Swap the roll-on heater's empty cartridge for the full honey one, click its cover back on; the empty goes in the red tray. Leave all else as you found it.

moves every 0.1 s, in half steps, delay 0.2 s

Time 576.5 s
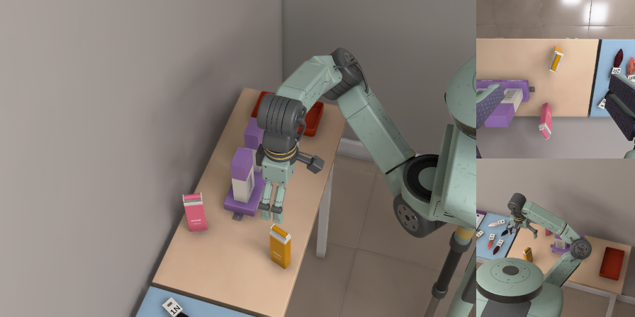C551 R506773447500600500468500405120e541755518

hold
R500494500
R500480500e500482500
R500464500e500464500
R500454500e500456500
R500452500e500456498
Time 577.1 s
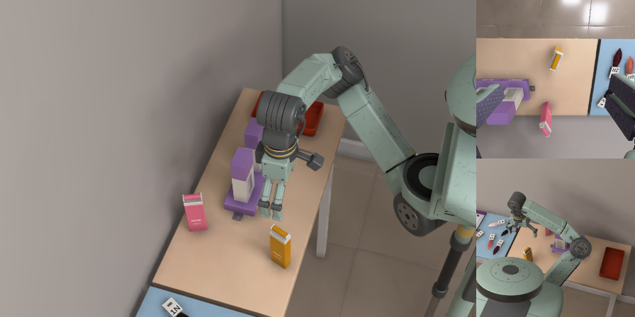C551 R506769447500600500468500405120e541751518

R500460500e500460500
R500470500e500464504
hold
hold
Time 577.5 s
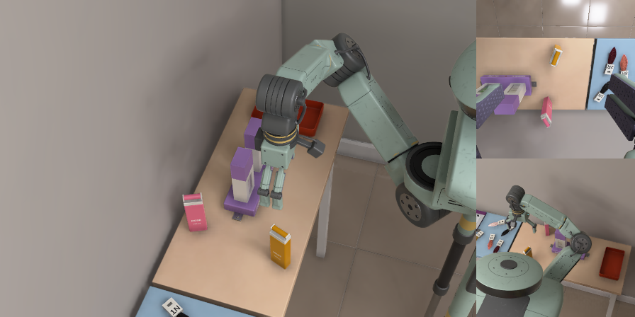C551 R506760447500600500468500405120e541742518

hold
hold
hold
R498502504500504500460
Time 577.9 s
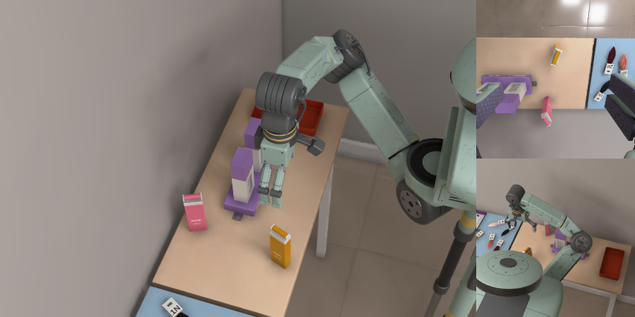C551 R506760447500600500468500405120e541742518

R495506510500510500460
R490510521500520500460
R486514529500528500460
R485518537500534500460
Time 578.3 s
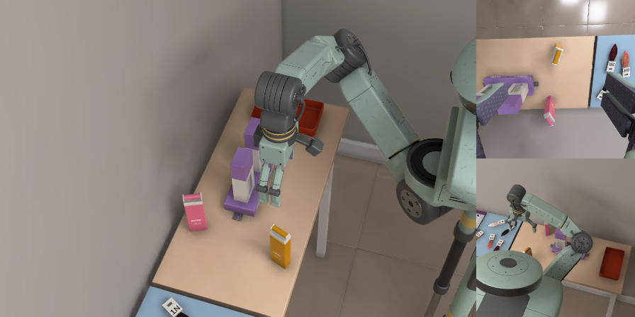C551 R505761450500600500460500408105e542742520

R483520539500536500467
R481520540500536500500
R481518538500536500500
R483518539500536500500
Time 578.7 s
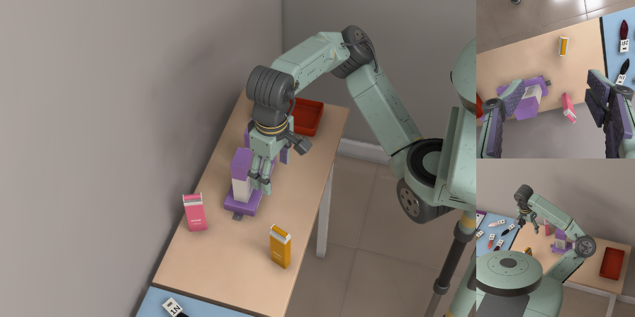C551 R501765458500600500438500422069e548743524

R483520539500536502500
R483520539500536502500e529496512
R481520540500536500500
R481520540500538500500
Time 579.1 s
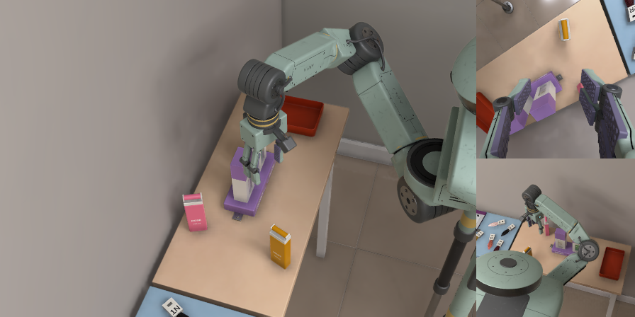C551 R497769466500600500419500441063e554744527

R483520538500536500500
R483520538500536500500
R481518540502536500500
R481518540502536502500
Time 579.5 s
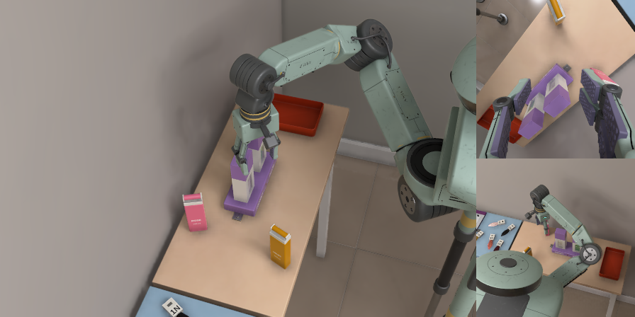C551 R493774475500600499406500466063e558744529

R483520538500536502500
R483520538500536500500
R481520540500536500500
R481520540500536500500
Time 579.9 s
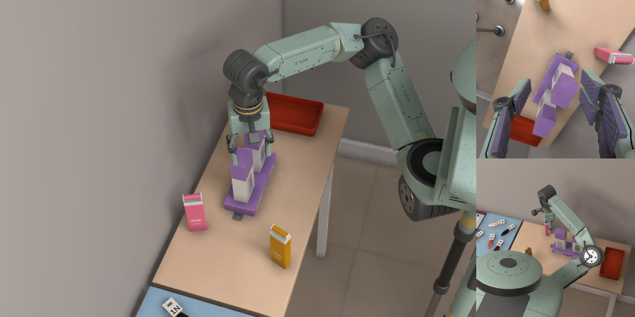C551 R489778483500600500400500493063e561744531

R483522539500536500500
R483532539500536500500
R483544538500536502500
R488558525500524502500e509512509
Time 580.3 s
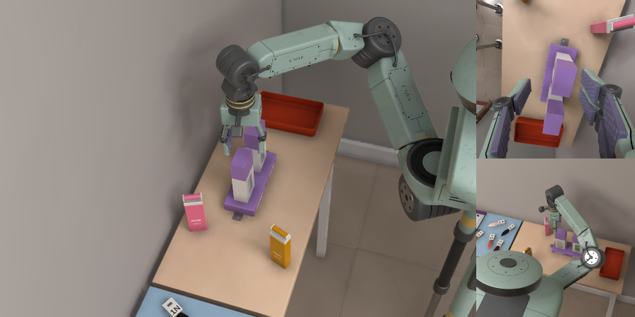C551 R485784492501600499402501521063e563745532

R495572512502512500500
R498574504
R500564500
R500548500
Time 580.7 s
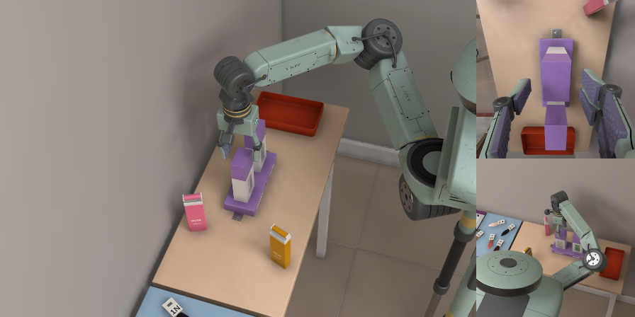C551 R483798496501600500405500532063e564749534

R500532500
R500516500
hold
hold
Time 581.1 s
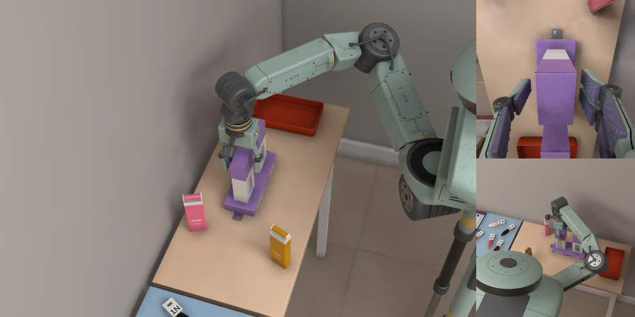C551 R483806495500600500405500532063e564752536

hold
R500500500500500500460
R500500500500500500460
R500500500500500500460
R500500500500500500460
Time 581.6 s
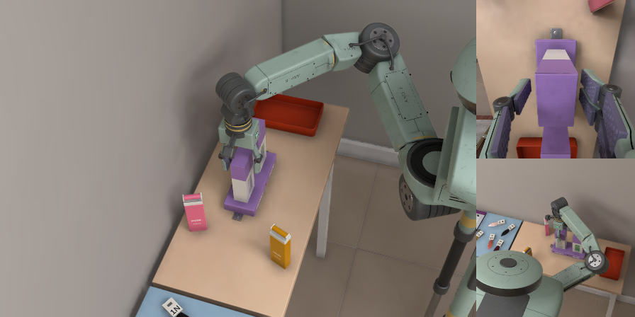C551 R484806496500600500405500532058e564752536

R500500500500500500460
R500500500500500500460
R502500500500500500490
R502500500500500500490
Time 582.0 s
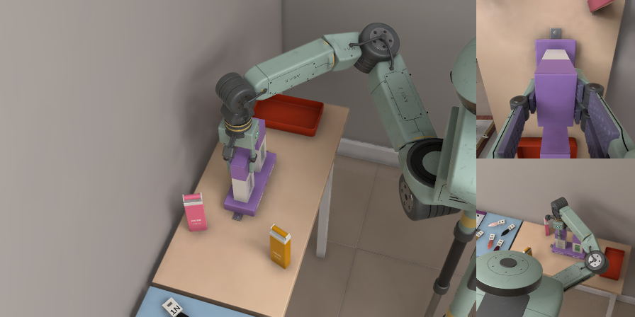C551 R483806496500600500405500532036e564752536

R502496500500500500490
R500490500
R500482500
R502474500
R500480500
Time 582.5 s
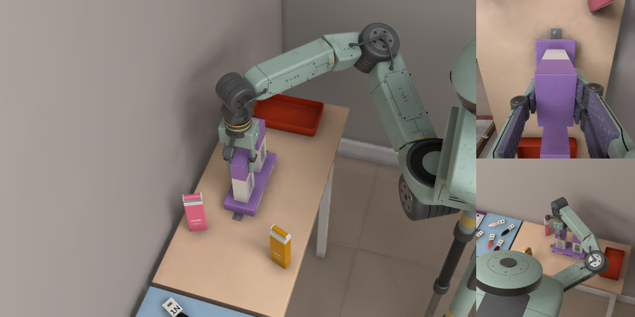C551 R483805496500600500405500532036e564752535

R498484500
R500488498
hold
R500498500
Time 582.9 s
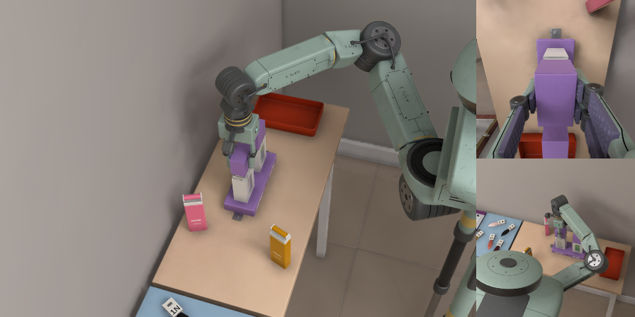C551 R483801496500600500405500532037e564750535

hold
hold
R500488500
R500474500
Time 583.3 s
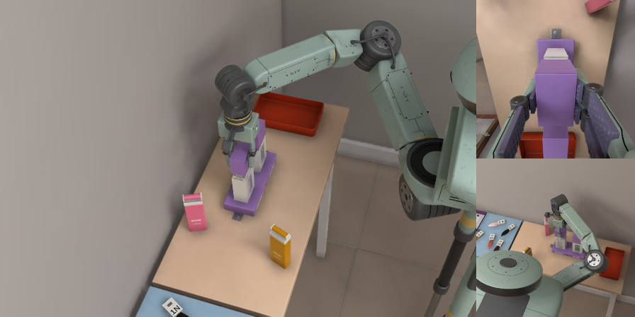C551 R483800495500600500405500532036e564750535

R504452500
R512438497
R539450487e517502507
R568476476e536518519
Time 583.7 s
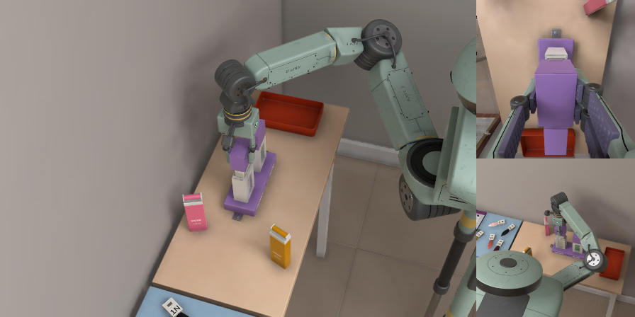C551 R484793495500600500405500532036e565746533

R584510471
R586536471
R574558474
R562576479
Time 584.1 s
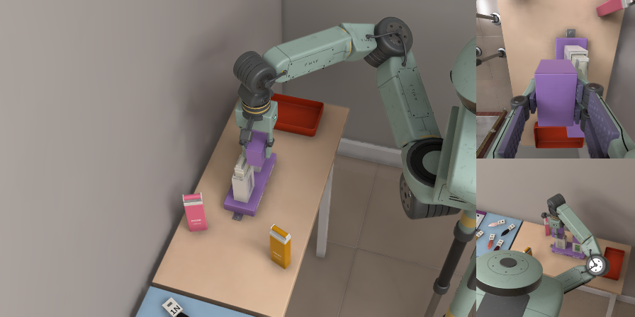C551 R499790490499600501405499532036e575750537

R547590484
R531594489
R516588495
R506584498
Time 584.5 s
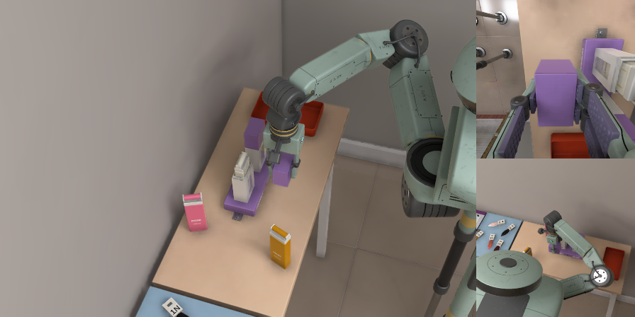C551 R511807486500600501405500532036e582758541

R502580498
R500578500
R500564500
R500550500
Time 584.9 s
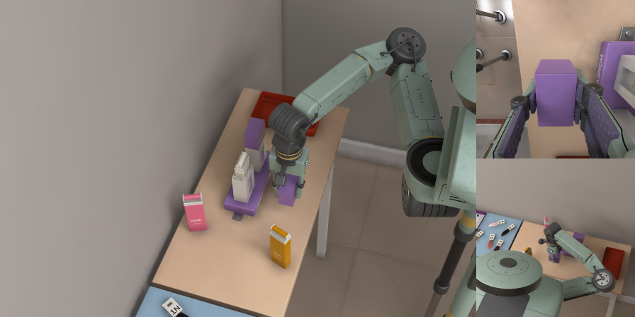C551 R512825486500600500405500532036e582766543

R500536500
R500522500
R500512500
hold
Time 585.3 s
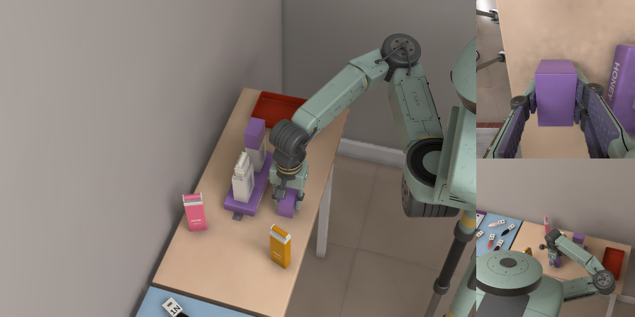C551 R512835486500600500405500532036e581769544

hold
R500500500500500500512
hold
hold
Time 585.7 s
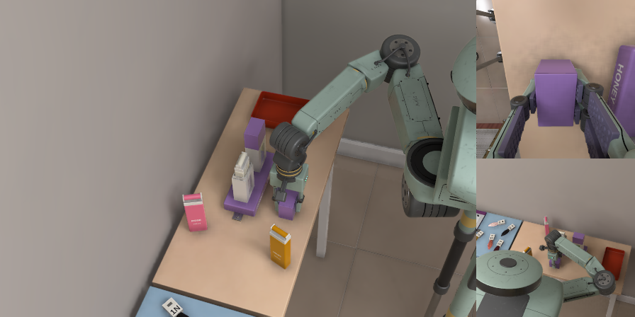C551 R512836486500600500405500532036e581770544

hold
hold
hold
R500494500500500500503
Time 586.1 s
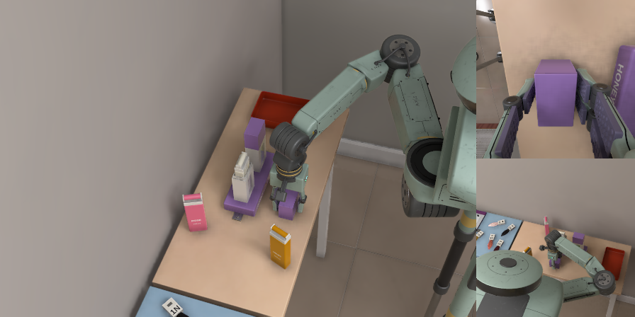C551 R512836486500600500405500532048e581770544

R500484500
R500464500
R500438500
R498420500
R494412502
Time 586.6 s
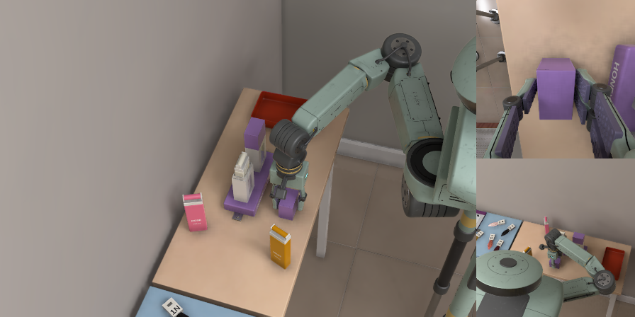C551 R512830486500600500405500532048e582766543

R486408505
R475406508
R463414511
R451418516
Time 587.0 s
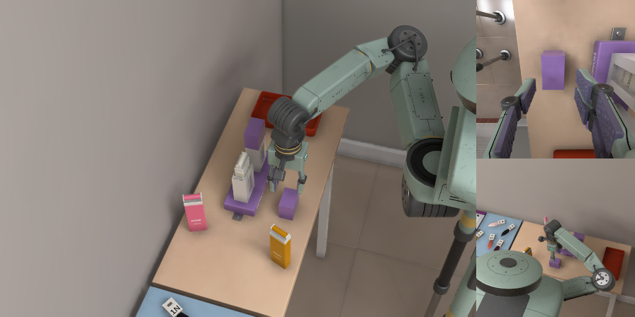C551 R510811487499600500405499532051e581757541

R441426521
R432432522
R426446524
R420466527500500500500
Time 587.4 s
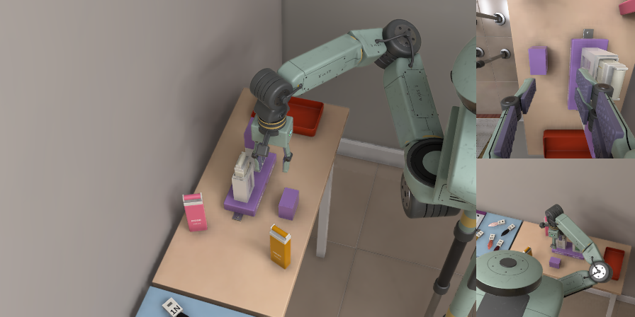C551 R499794490500600500405500532051e572751537

R432500524
R463544513
R486568505
R496568500
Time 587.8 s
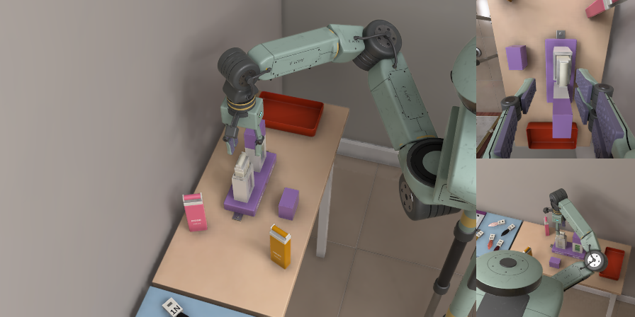C551 R484790495501600500405501532051e562751535

R500554500
R500540500
R500522500
hold
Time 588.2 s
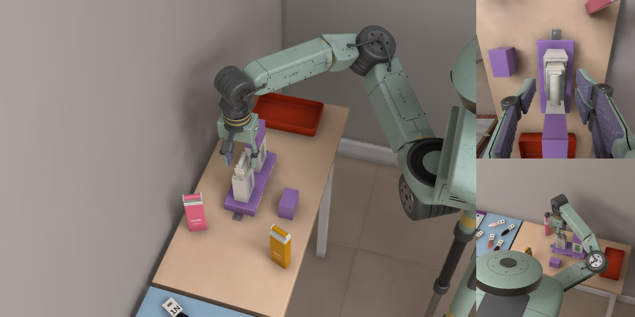C551 R483803495500600500405500532051e562756537

hold
hold
R500500500500500500469
hold
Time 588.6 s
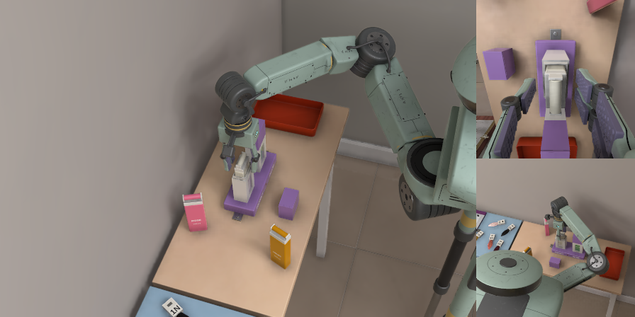C551 R483805495500600500405500532051e562757537

hold
hold
hold
hold
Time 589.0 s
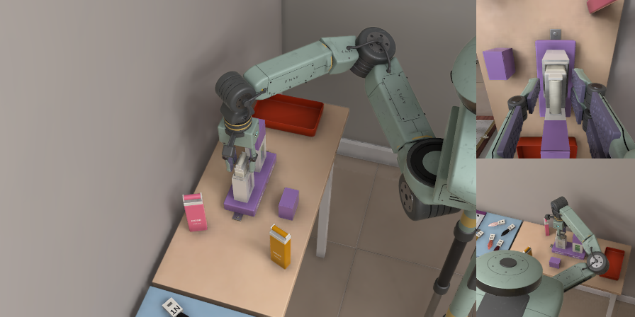C551 R483805495500600500405500532032e562757537

hold
hold
R500492500500500500495
R500480500
R500458500
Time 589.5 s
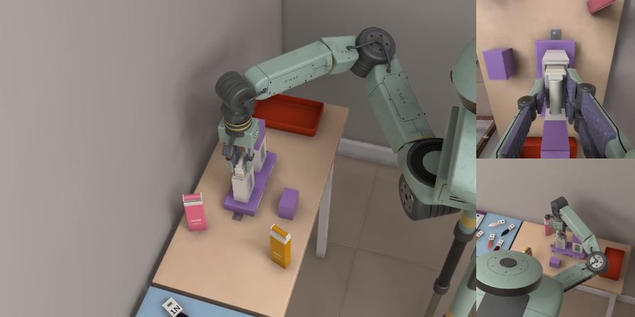C551 R483804495500600500405500532024e562757537

R500434500
R500416500
R500410500
R504408502
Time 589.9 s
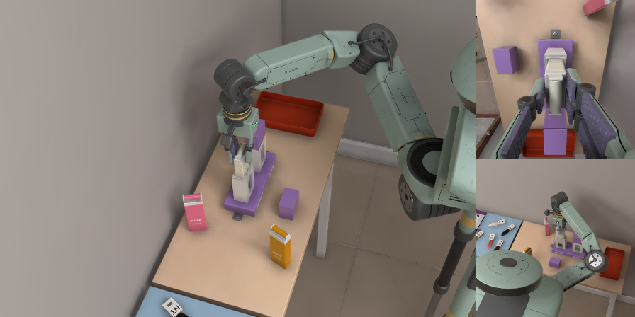C551 R483791495500600500405500532024e562751535

R512406503
R535422511
R566446525
R585474539
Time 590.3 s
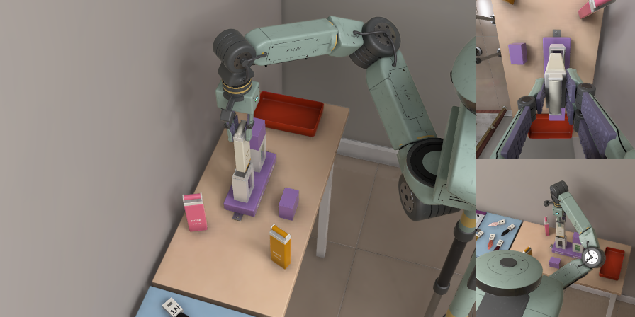C551 R487772496500600500405500532024e564743531

R588500551e590514523
R575518564
R557528580
R538536593e563526515
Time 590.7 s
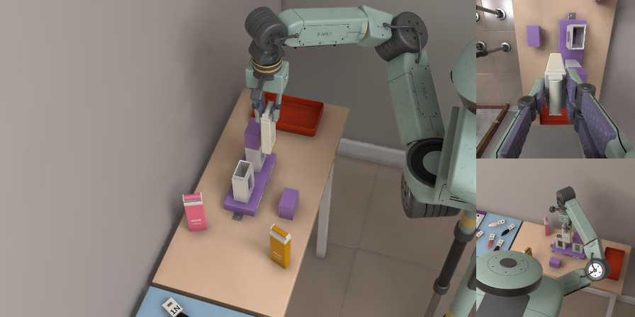C551 R504770507499600500405499532024e582746536

R524538596e554510504
R518538599e541516505
R514538599
R512538597e526516504
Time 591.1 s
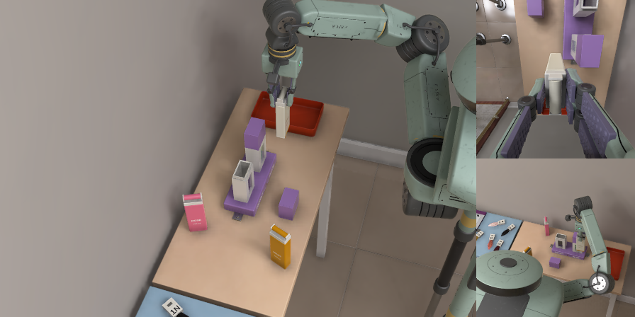C551 R511778527500600499405500532024e594751538

R512538597e526502498
R512536595e516510503
R512538599e509522507
R512542593
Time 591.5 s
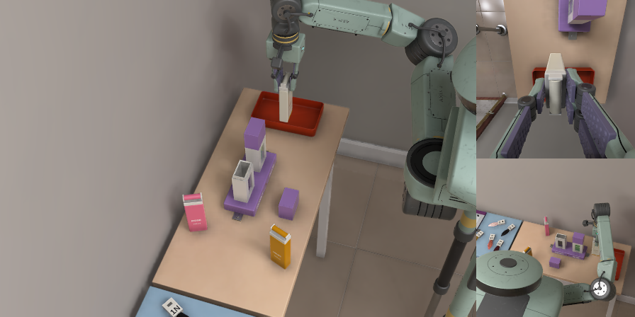C551 R513786548500600499405500532024e598754539

R511546585
R507542562
R503536534
R499524512
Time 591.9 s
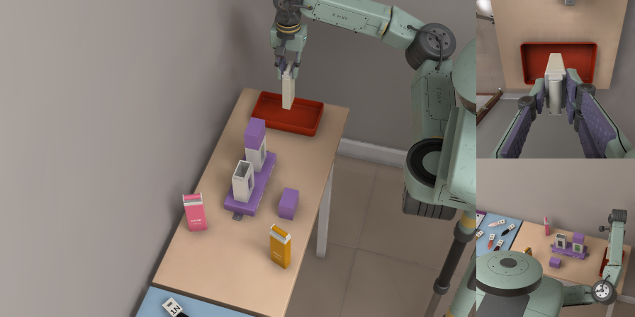C551 R516795566500600499405500532024e598760541

R500510502
hold
hold
hold
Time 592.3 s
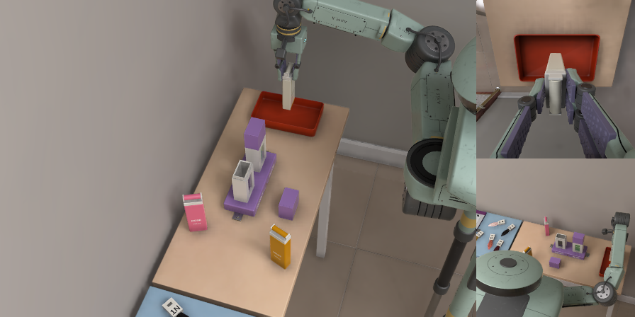C551 R516799568500600500405500532024e599762542

R500508500
R500518500
R500534500e508500499
R500544498e510494497
R500542498e510500499
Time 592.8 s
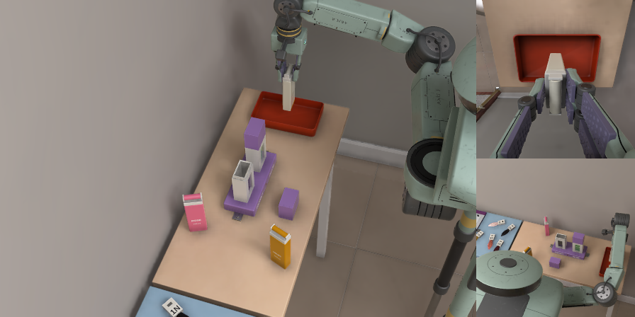C551 R516801568500600500405500532024e600762542

R500532500
R500524500
R500518500
hold
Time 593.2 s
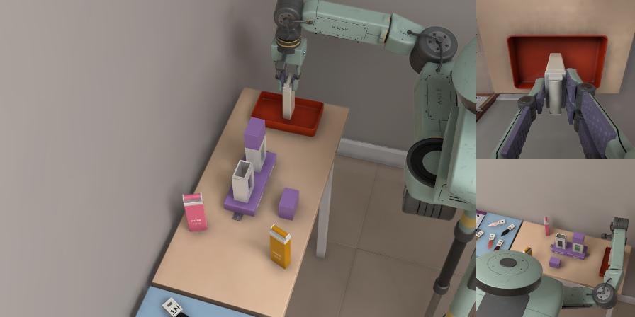C551 R516810568500600500405500532024e601763542

R500502500
hold
hold
R500500500500500500511
hold
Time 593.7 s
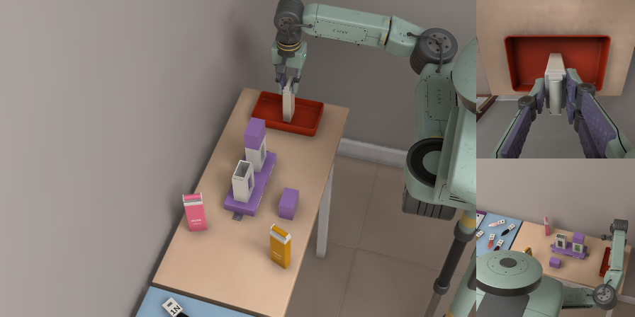C551 R516811568500600500405500532024e601764542

hold
hold
R500494500500500500517
R500480500
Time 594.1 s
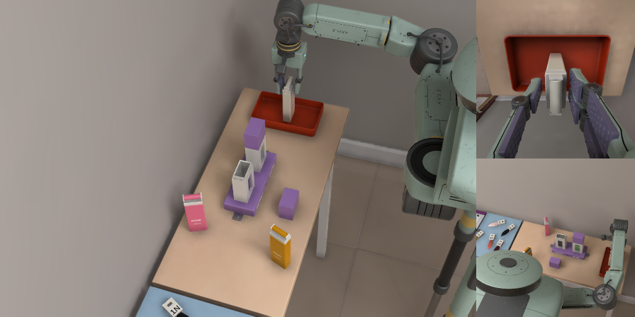C551 R516811568500600500405500532035e601764542

R500458500
R500434498
R498424478500494500500
R496432446500484500500
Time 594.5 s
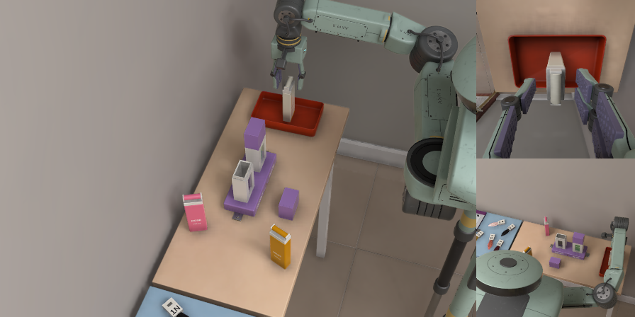C551 R516802568500600500405500532052e600760541

R491448418500476500500
R492470404500472498500
R492486400500472498500
R490496398498472500500
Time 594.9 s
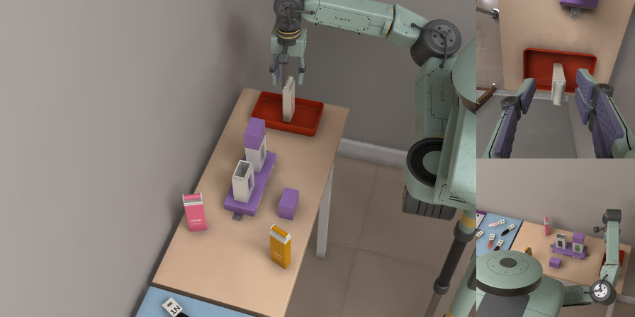C551 R514791552500600501401500517052e601754539

R489500395498470500500
R489502395498470500500
R489502395498470500500e482490497
R491500394498470500500
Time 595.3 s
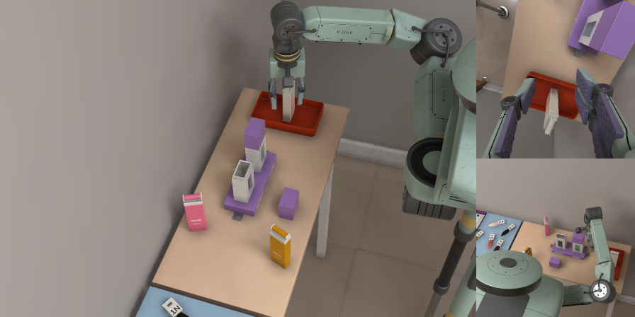C551 R512790530500600501400500495052e599753539

R491500394498470500500
R489500395498470500500
R489500395498468498500
R489500393498468498500
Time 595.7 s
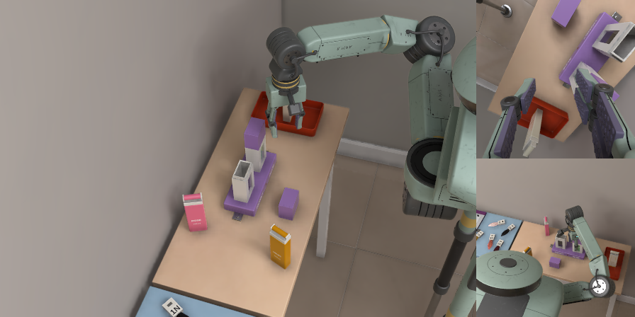C551 R511790507500600501404500473052e593750538

R490500397498470500500e445482490
R492500398498472500500
R492500396498472500500
R490500397498470500500e409508489
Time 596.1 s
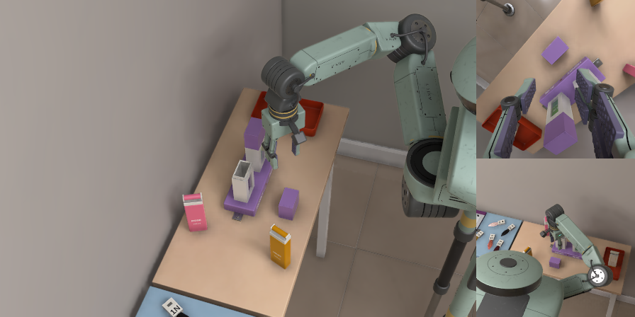C551 R509790484500600500412500452052e580747536

R489502395498470500500e403512486
R490504397498470500500
R492510402500472500500e407506469
R493524410500474500500e403524472
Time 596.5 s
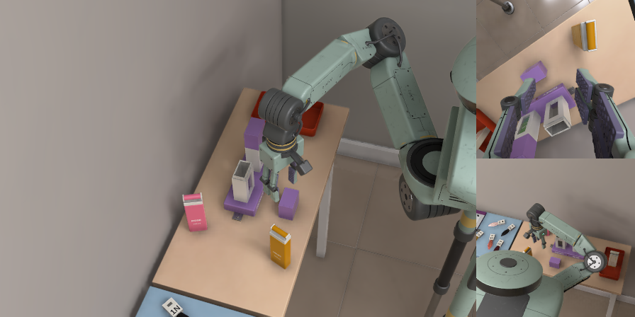C551 R507791462500600500425500434052e561746532

R493536436498482500500e432524479
R495534468498490500500
R499524488
R500510498
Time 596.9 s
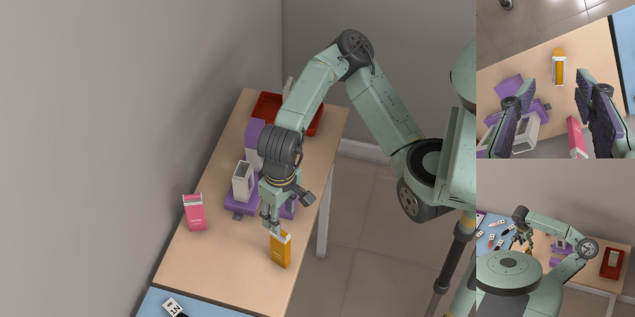C551 R505797448501600501436501424052e546750527

hold
hold
R500514500
R498530500
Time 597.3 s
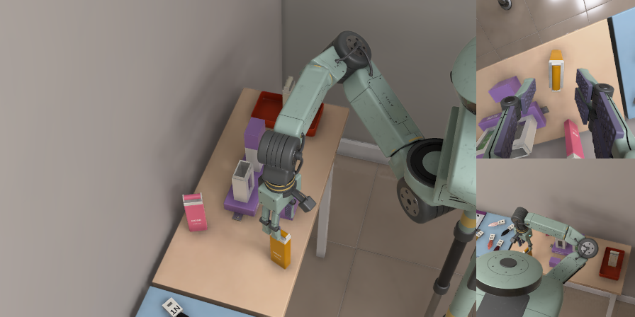C551 R505798447500600500436500423052e546750527

R498548500
R498556500
R500550498
R500534500
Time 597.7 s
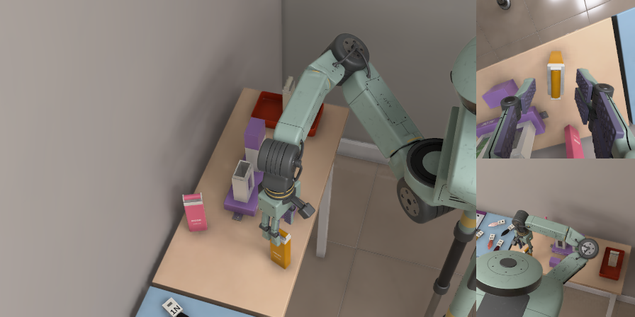C551 R505807447500600500436500423052e545754528

R500518500
hold
hold
hold
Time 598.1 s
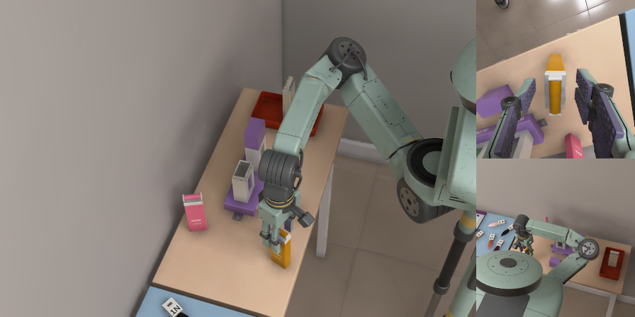C551 R505812447500600500436500423052e544756529

R500500500500500500468
hold
hold
hold
hold
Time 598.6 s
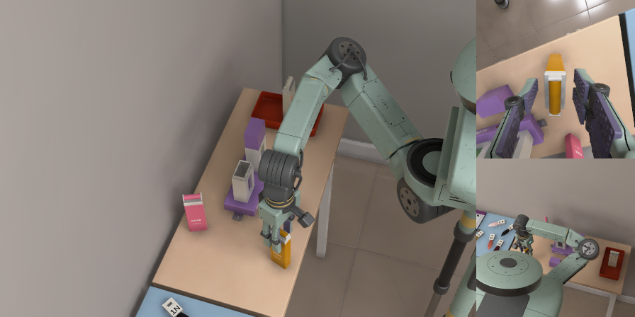C551 R505812447500600500436500423038e544756529

hold
R500500500500500500493
hold
R500492500
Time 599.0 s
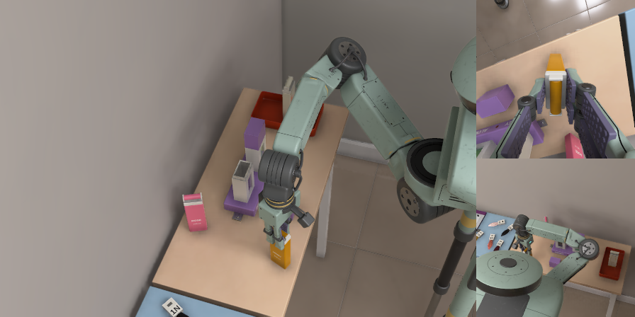C551 R505812447500600500436500423024e544756529

R500480500
R498460506500504500500
R493438517500512500500
R486432529500522500500
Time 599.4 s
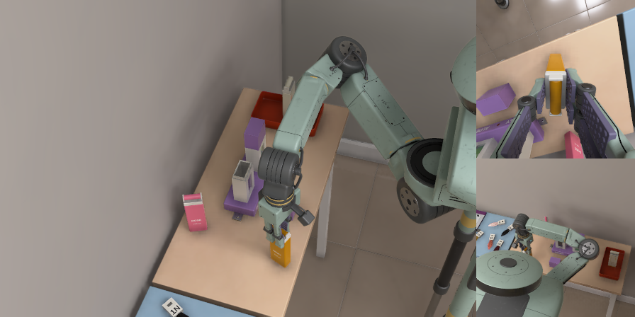C551 R505808448500600500435500424024e545755528

R481440542500530500500
R478452550500536500500
R476456554500538500500
R476458554502538500500
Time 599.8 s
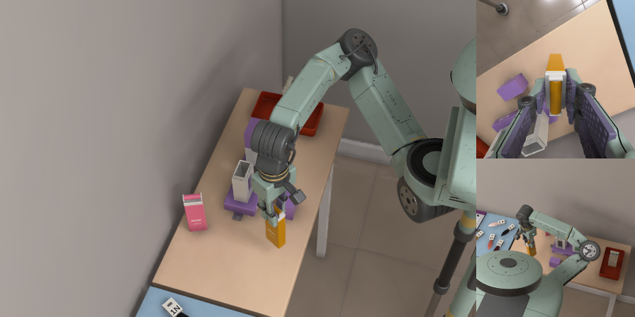C551 R501795456500600499420500440024e552750530

R476456552502538502500
R476458552500536502500
R476456552500538500500
R476456552500538500500e508496501
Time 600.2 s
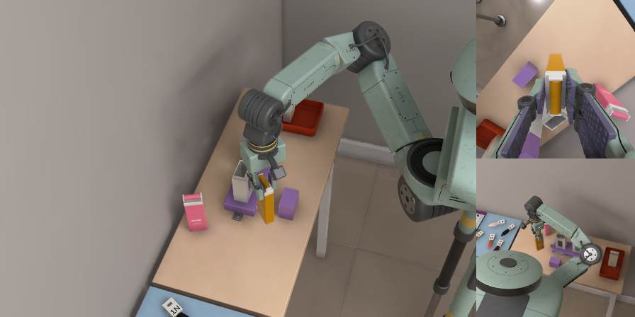C551 R496786468500600500407500464024e558745530

R476458552502538500500e502502502
R476460552502538500500
R478458552502536500500
R476458552500538500500
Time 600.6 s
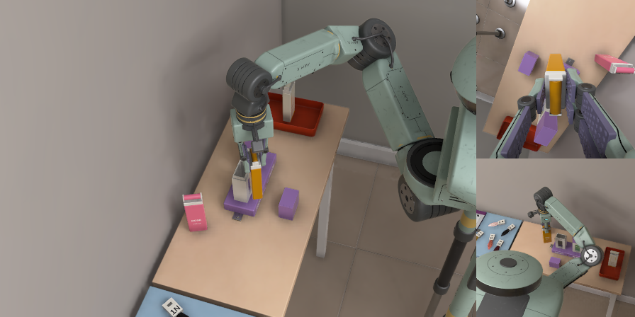C551 R491777479500600500400500492024e560744530

R476464552500538500500
R476480552500536502500
R480502548502534502500
R485520535502526500500
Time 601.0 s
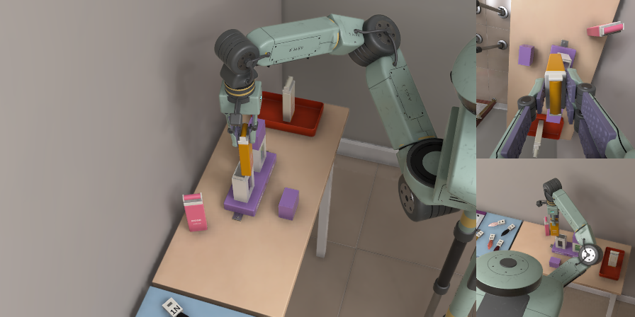C551 R485769490500600499402500520024e561740528

R491528517
R496524504500504500500
hold
hold
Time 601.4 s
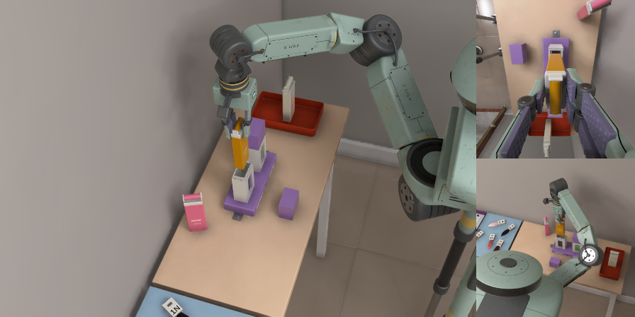C551 R483774495500600500405500532024e562741529

hold
R500510500
R500520498
R500526500
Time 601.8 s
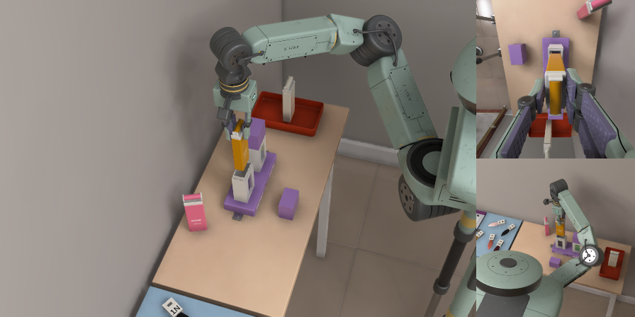C551 R483775495500600500405500532024e562741529

R500526500
R502528500
R500532500
R500544500
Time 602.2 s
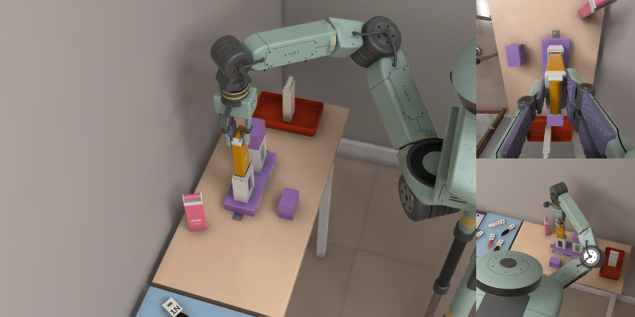C551 R483781495500600500405500532024e563744531

R500556500
R500564500
R500564500
R500554500
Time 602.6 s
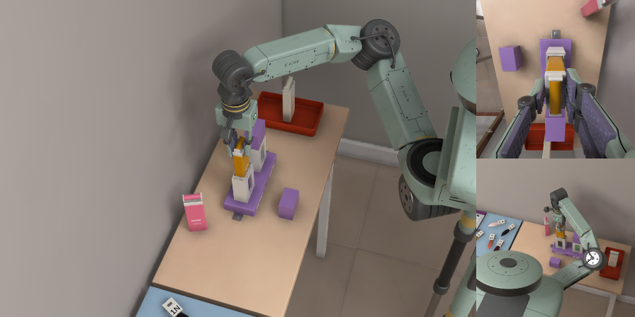C551 R483793495500600500405500532024e563749534

R500542500
R502532500
R500520500
R500508500
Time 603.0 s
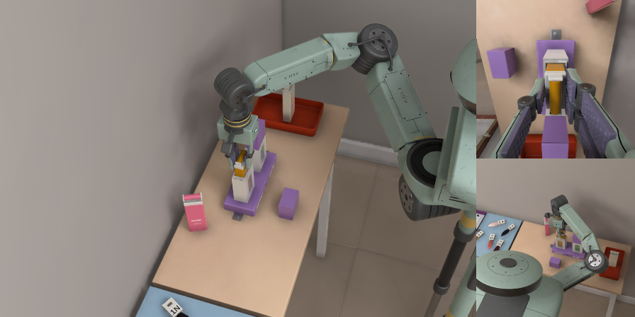C551 R483803495500600500405500532024e563754536

hold
hold
R500500500500500500511
hold
hold
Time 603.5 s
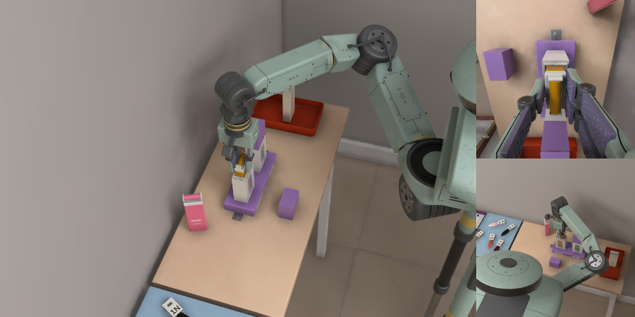C551 R483805495500600500405500532024e563754536

hold
R500498500500500500528
R502490500
R502476500
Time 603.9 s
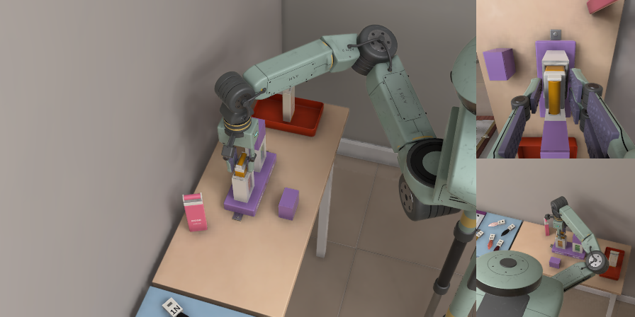C551 R483805495500600500405500532036e563754536

R500454500
R504438500
R525440492e521466490
R551454482
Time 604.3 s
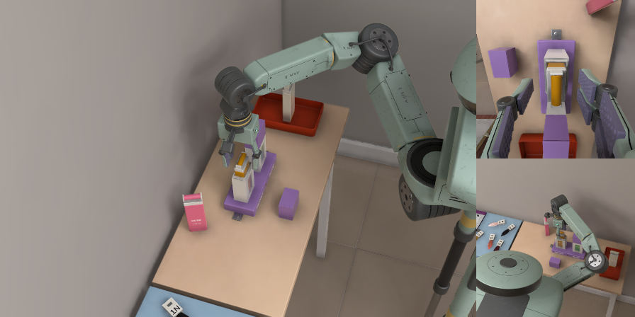C551 R483797495500600500405500532063e563750535

R570488476
R576522474
R576546476
R568558476
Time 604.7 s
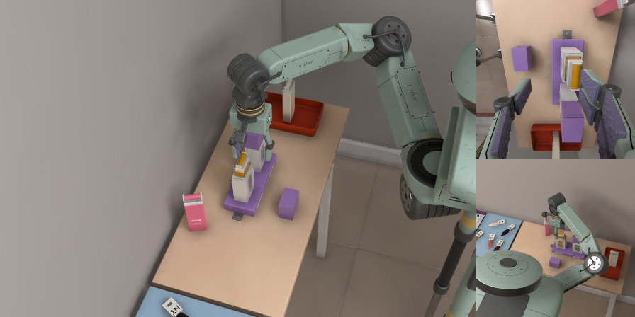C551 R495791491500600500405500532063e574747536

R557574479
R541580485
R525580492
R516574495
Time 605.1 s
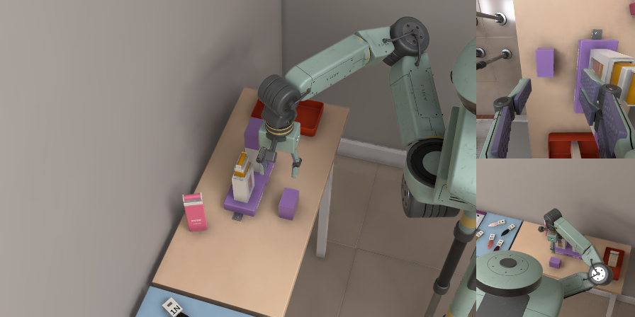C551 R509805486500600500405500532063e582753539

R508552497
R502530500
R500514500
R500504500
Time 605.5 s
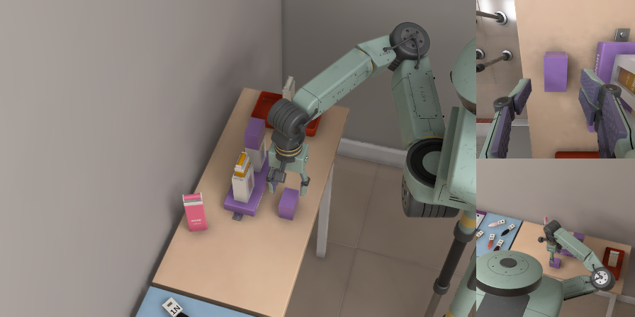C551 R512819486500600500405500532063e583758541

hold
hold
R500508500
R500520500
R500540500
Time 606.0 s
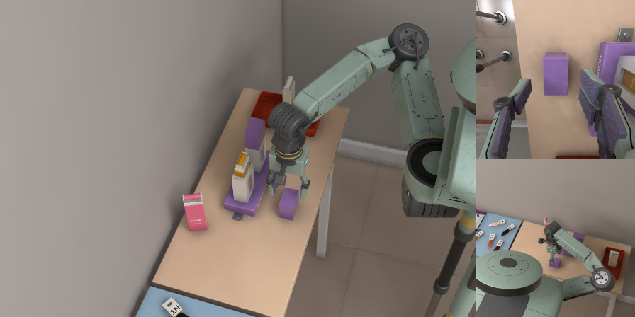C551 R512820486500600500405500532063e583759541

R500552500
R500554500
R500548500
R500536500
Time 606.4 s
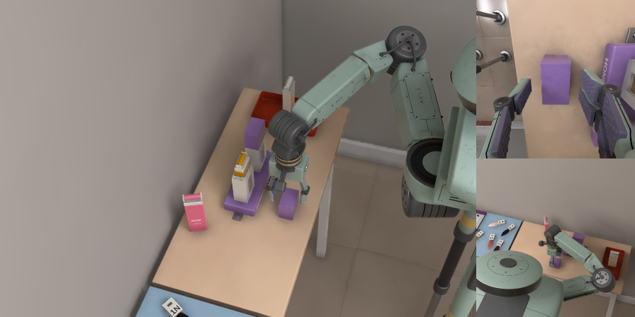C551 R512829486501600500405501532063e582763542

R500524500
hold
hold
R500500500
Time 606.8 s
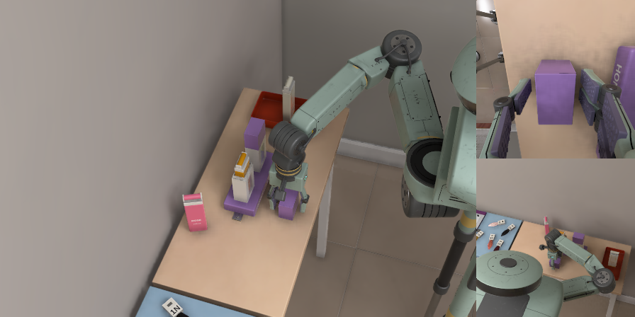C551 R512836486500600500405500532063e581766543

hold
R500500500500500500460
R500500500500500500460
R500500500500500500460
R500500500500500500460
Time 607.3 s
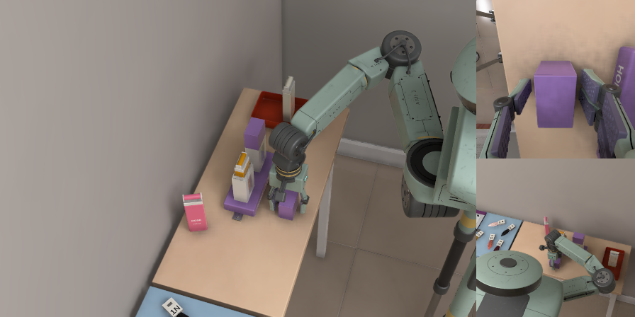C551 R512836486500600500405500532059e581765543

R500500500500500500460
R500500500500500500460
hold
hold
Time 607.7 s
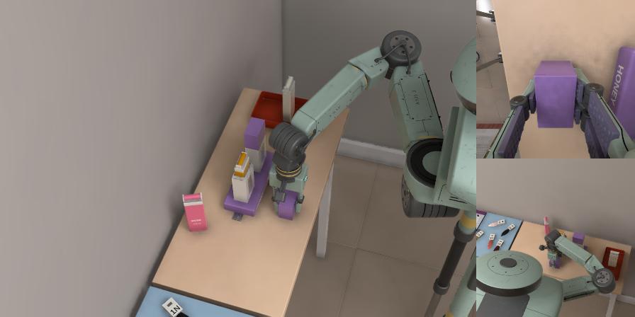C551 R512836486500600500405500532036e581766543

R502498500
R502488500
R500472500
R498450500
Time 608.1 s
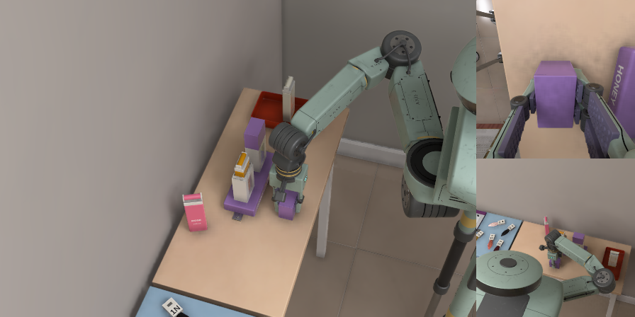C551 R512836486500600500405500532036e581765543

R496432500
R492416503
R486406505
R477406508
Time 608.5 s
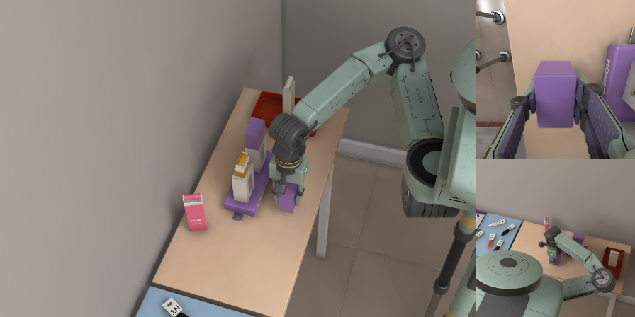C551 R511824486500600500405500532036e582759541

R467408511
R455414516
R445420519
R436430521
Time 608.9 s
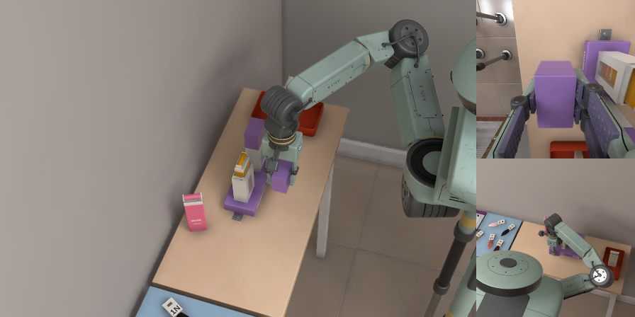C551 R506803488500600500405500532036e579751538

R428442524
R426460526
R434478523
R455500516
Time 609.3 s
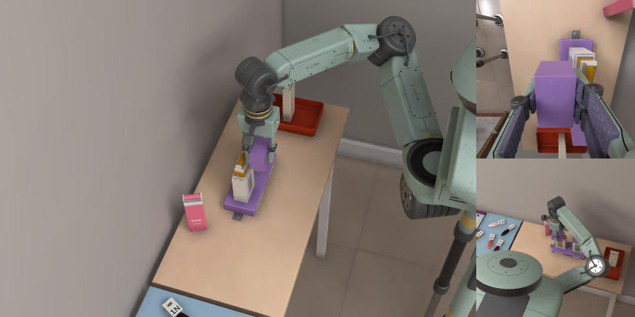C551 R491789492501600499405501532036e567747534

R479516508
R494516502
hold
hold
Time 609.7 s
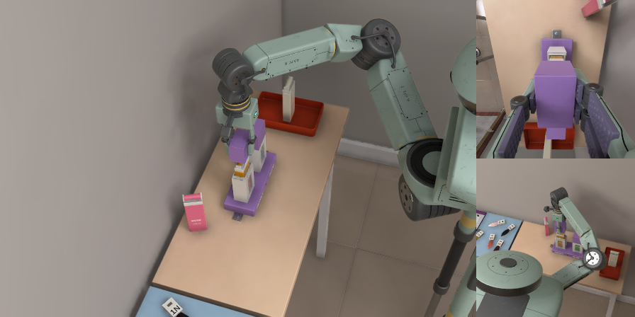C551 R483789495501600500405501532036e563748533

hold
R500512500
R500526500e504504504
R500544500
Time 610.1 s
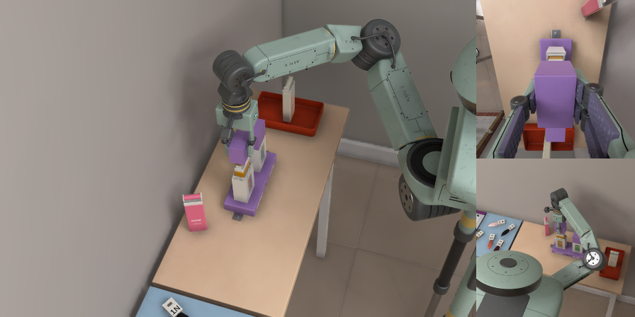C551 R483791495500600500405500532036e563748533

R500556500
R500552500
R500536502
R500526500
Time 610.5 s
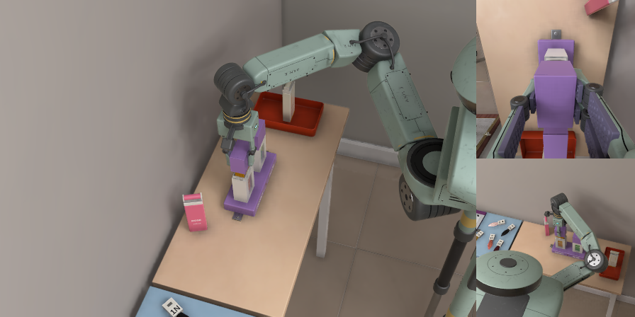C551 R483801495500600500405500532036e563752535

R500520500
R500518500
R500514500
R500510500
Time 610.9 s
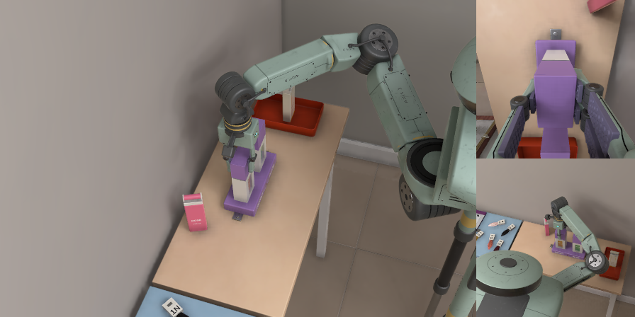C551 R483806495500600500405500532036e563754536

hold
hold
R500506500
R500504500
R500500500
R500496500
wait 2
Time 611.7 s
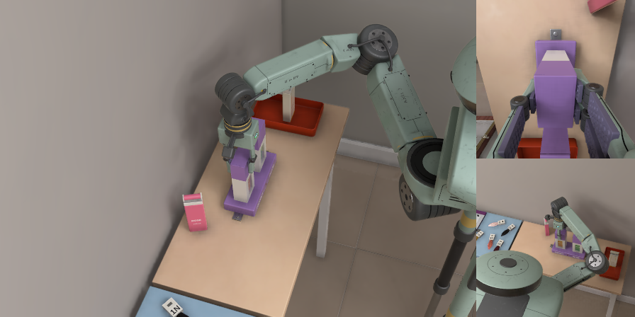C551 R483806495500600500405500532036e563754536

hold
R500500500
hold
hold
hold
R500500500500500500513
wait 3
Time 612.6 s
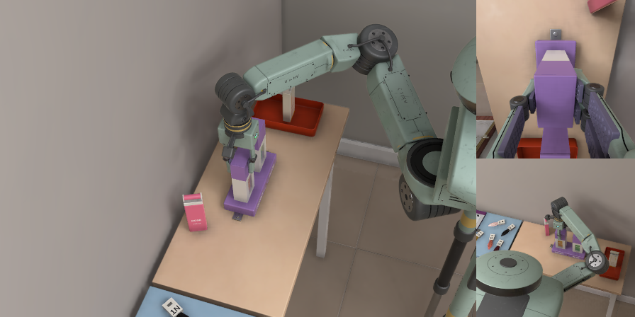C551 R483806495500600500405500532043e563754536

hold
hold
R500496500500500500531
R500484500
R500468500
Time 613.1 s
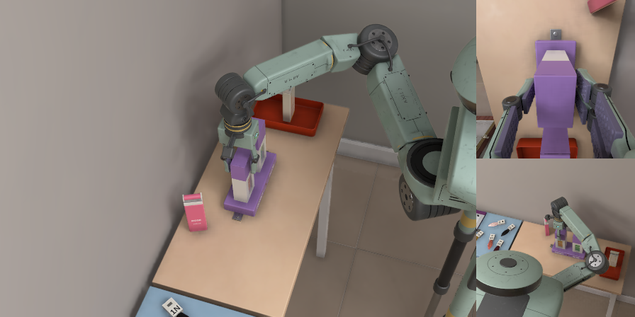C551 R483805495500600500405500532050e563754536

R500448500
R504432500
R516420495
R529428490
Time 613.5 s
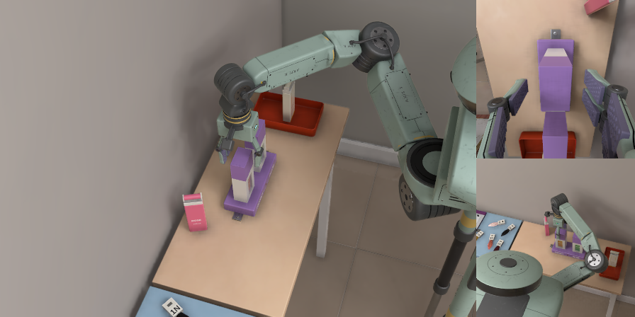C551 R484795495500600500405500532079e564749534

R545444484
R549468484500500500500
R539482487
R523492492
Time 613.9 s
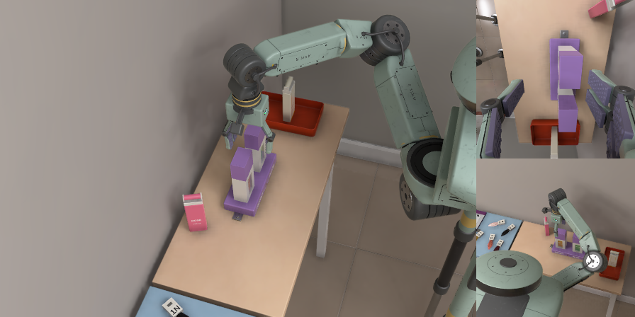C551 R492782492500600500405500532080e570744533

R510498497
hold
hold
hold
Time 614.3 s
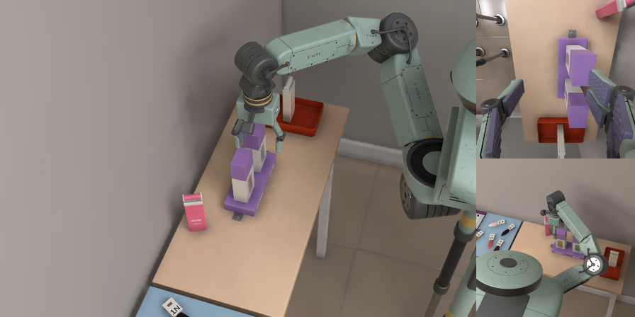C551 R495781491500600500405500532080e572743533

hold
hold
hold
hold
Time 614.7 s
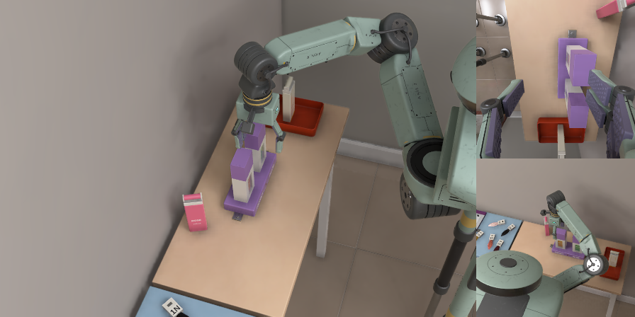C551 R495781491500600500405500532080e572743533

hold
hold
hold
hold
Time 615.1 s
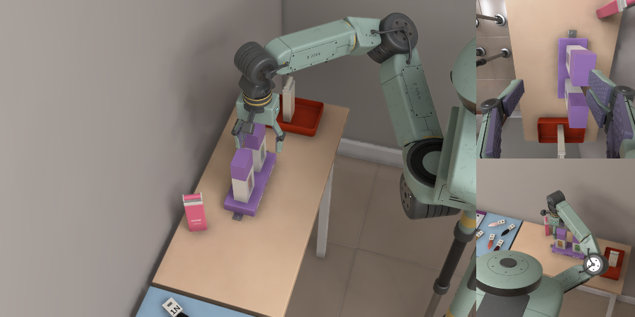C551 R495781491500600500405500532080e572743533

done
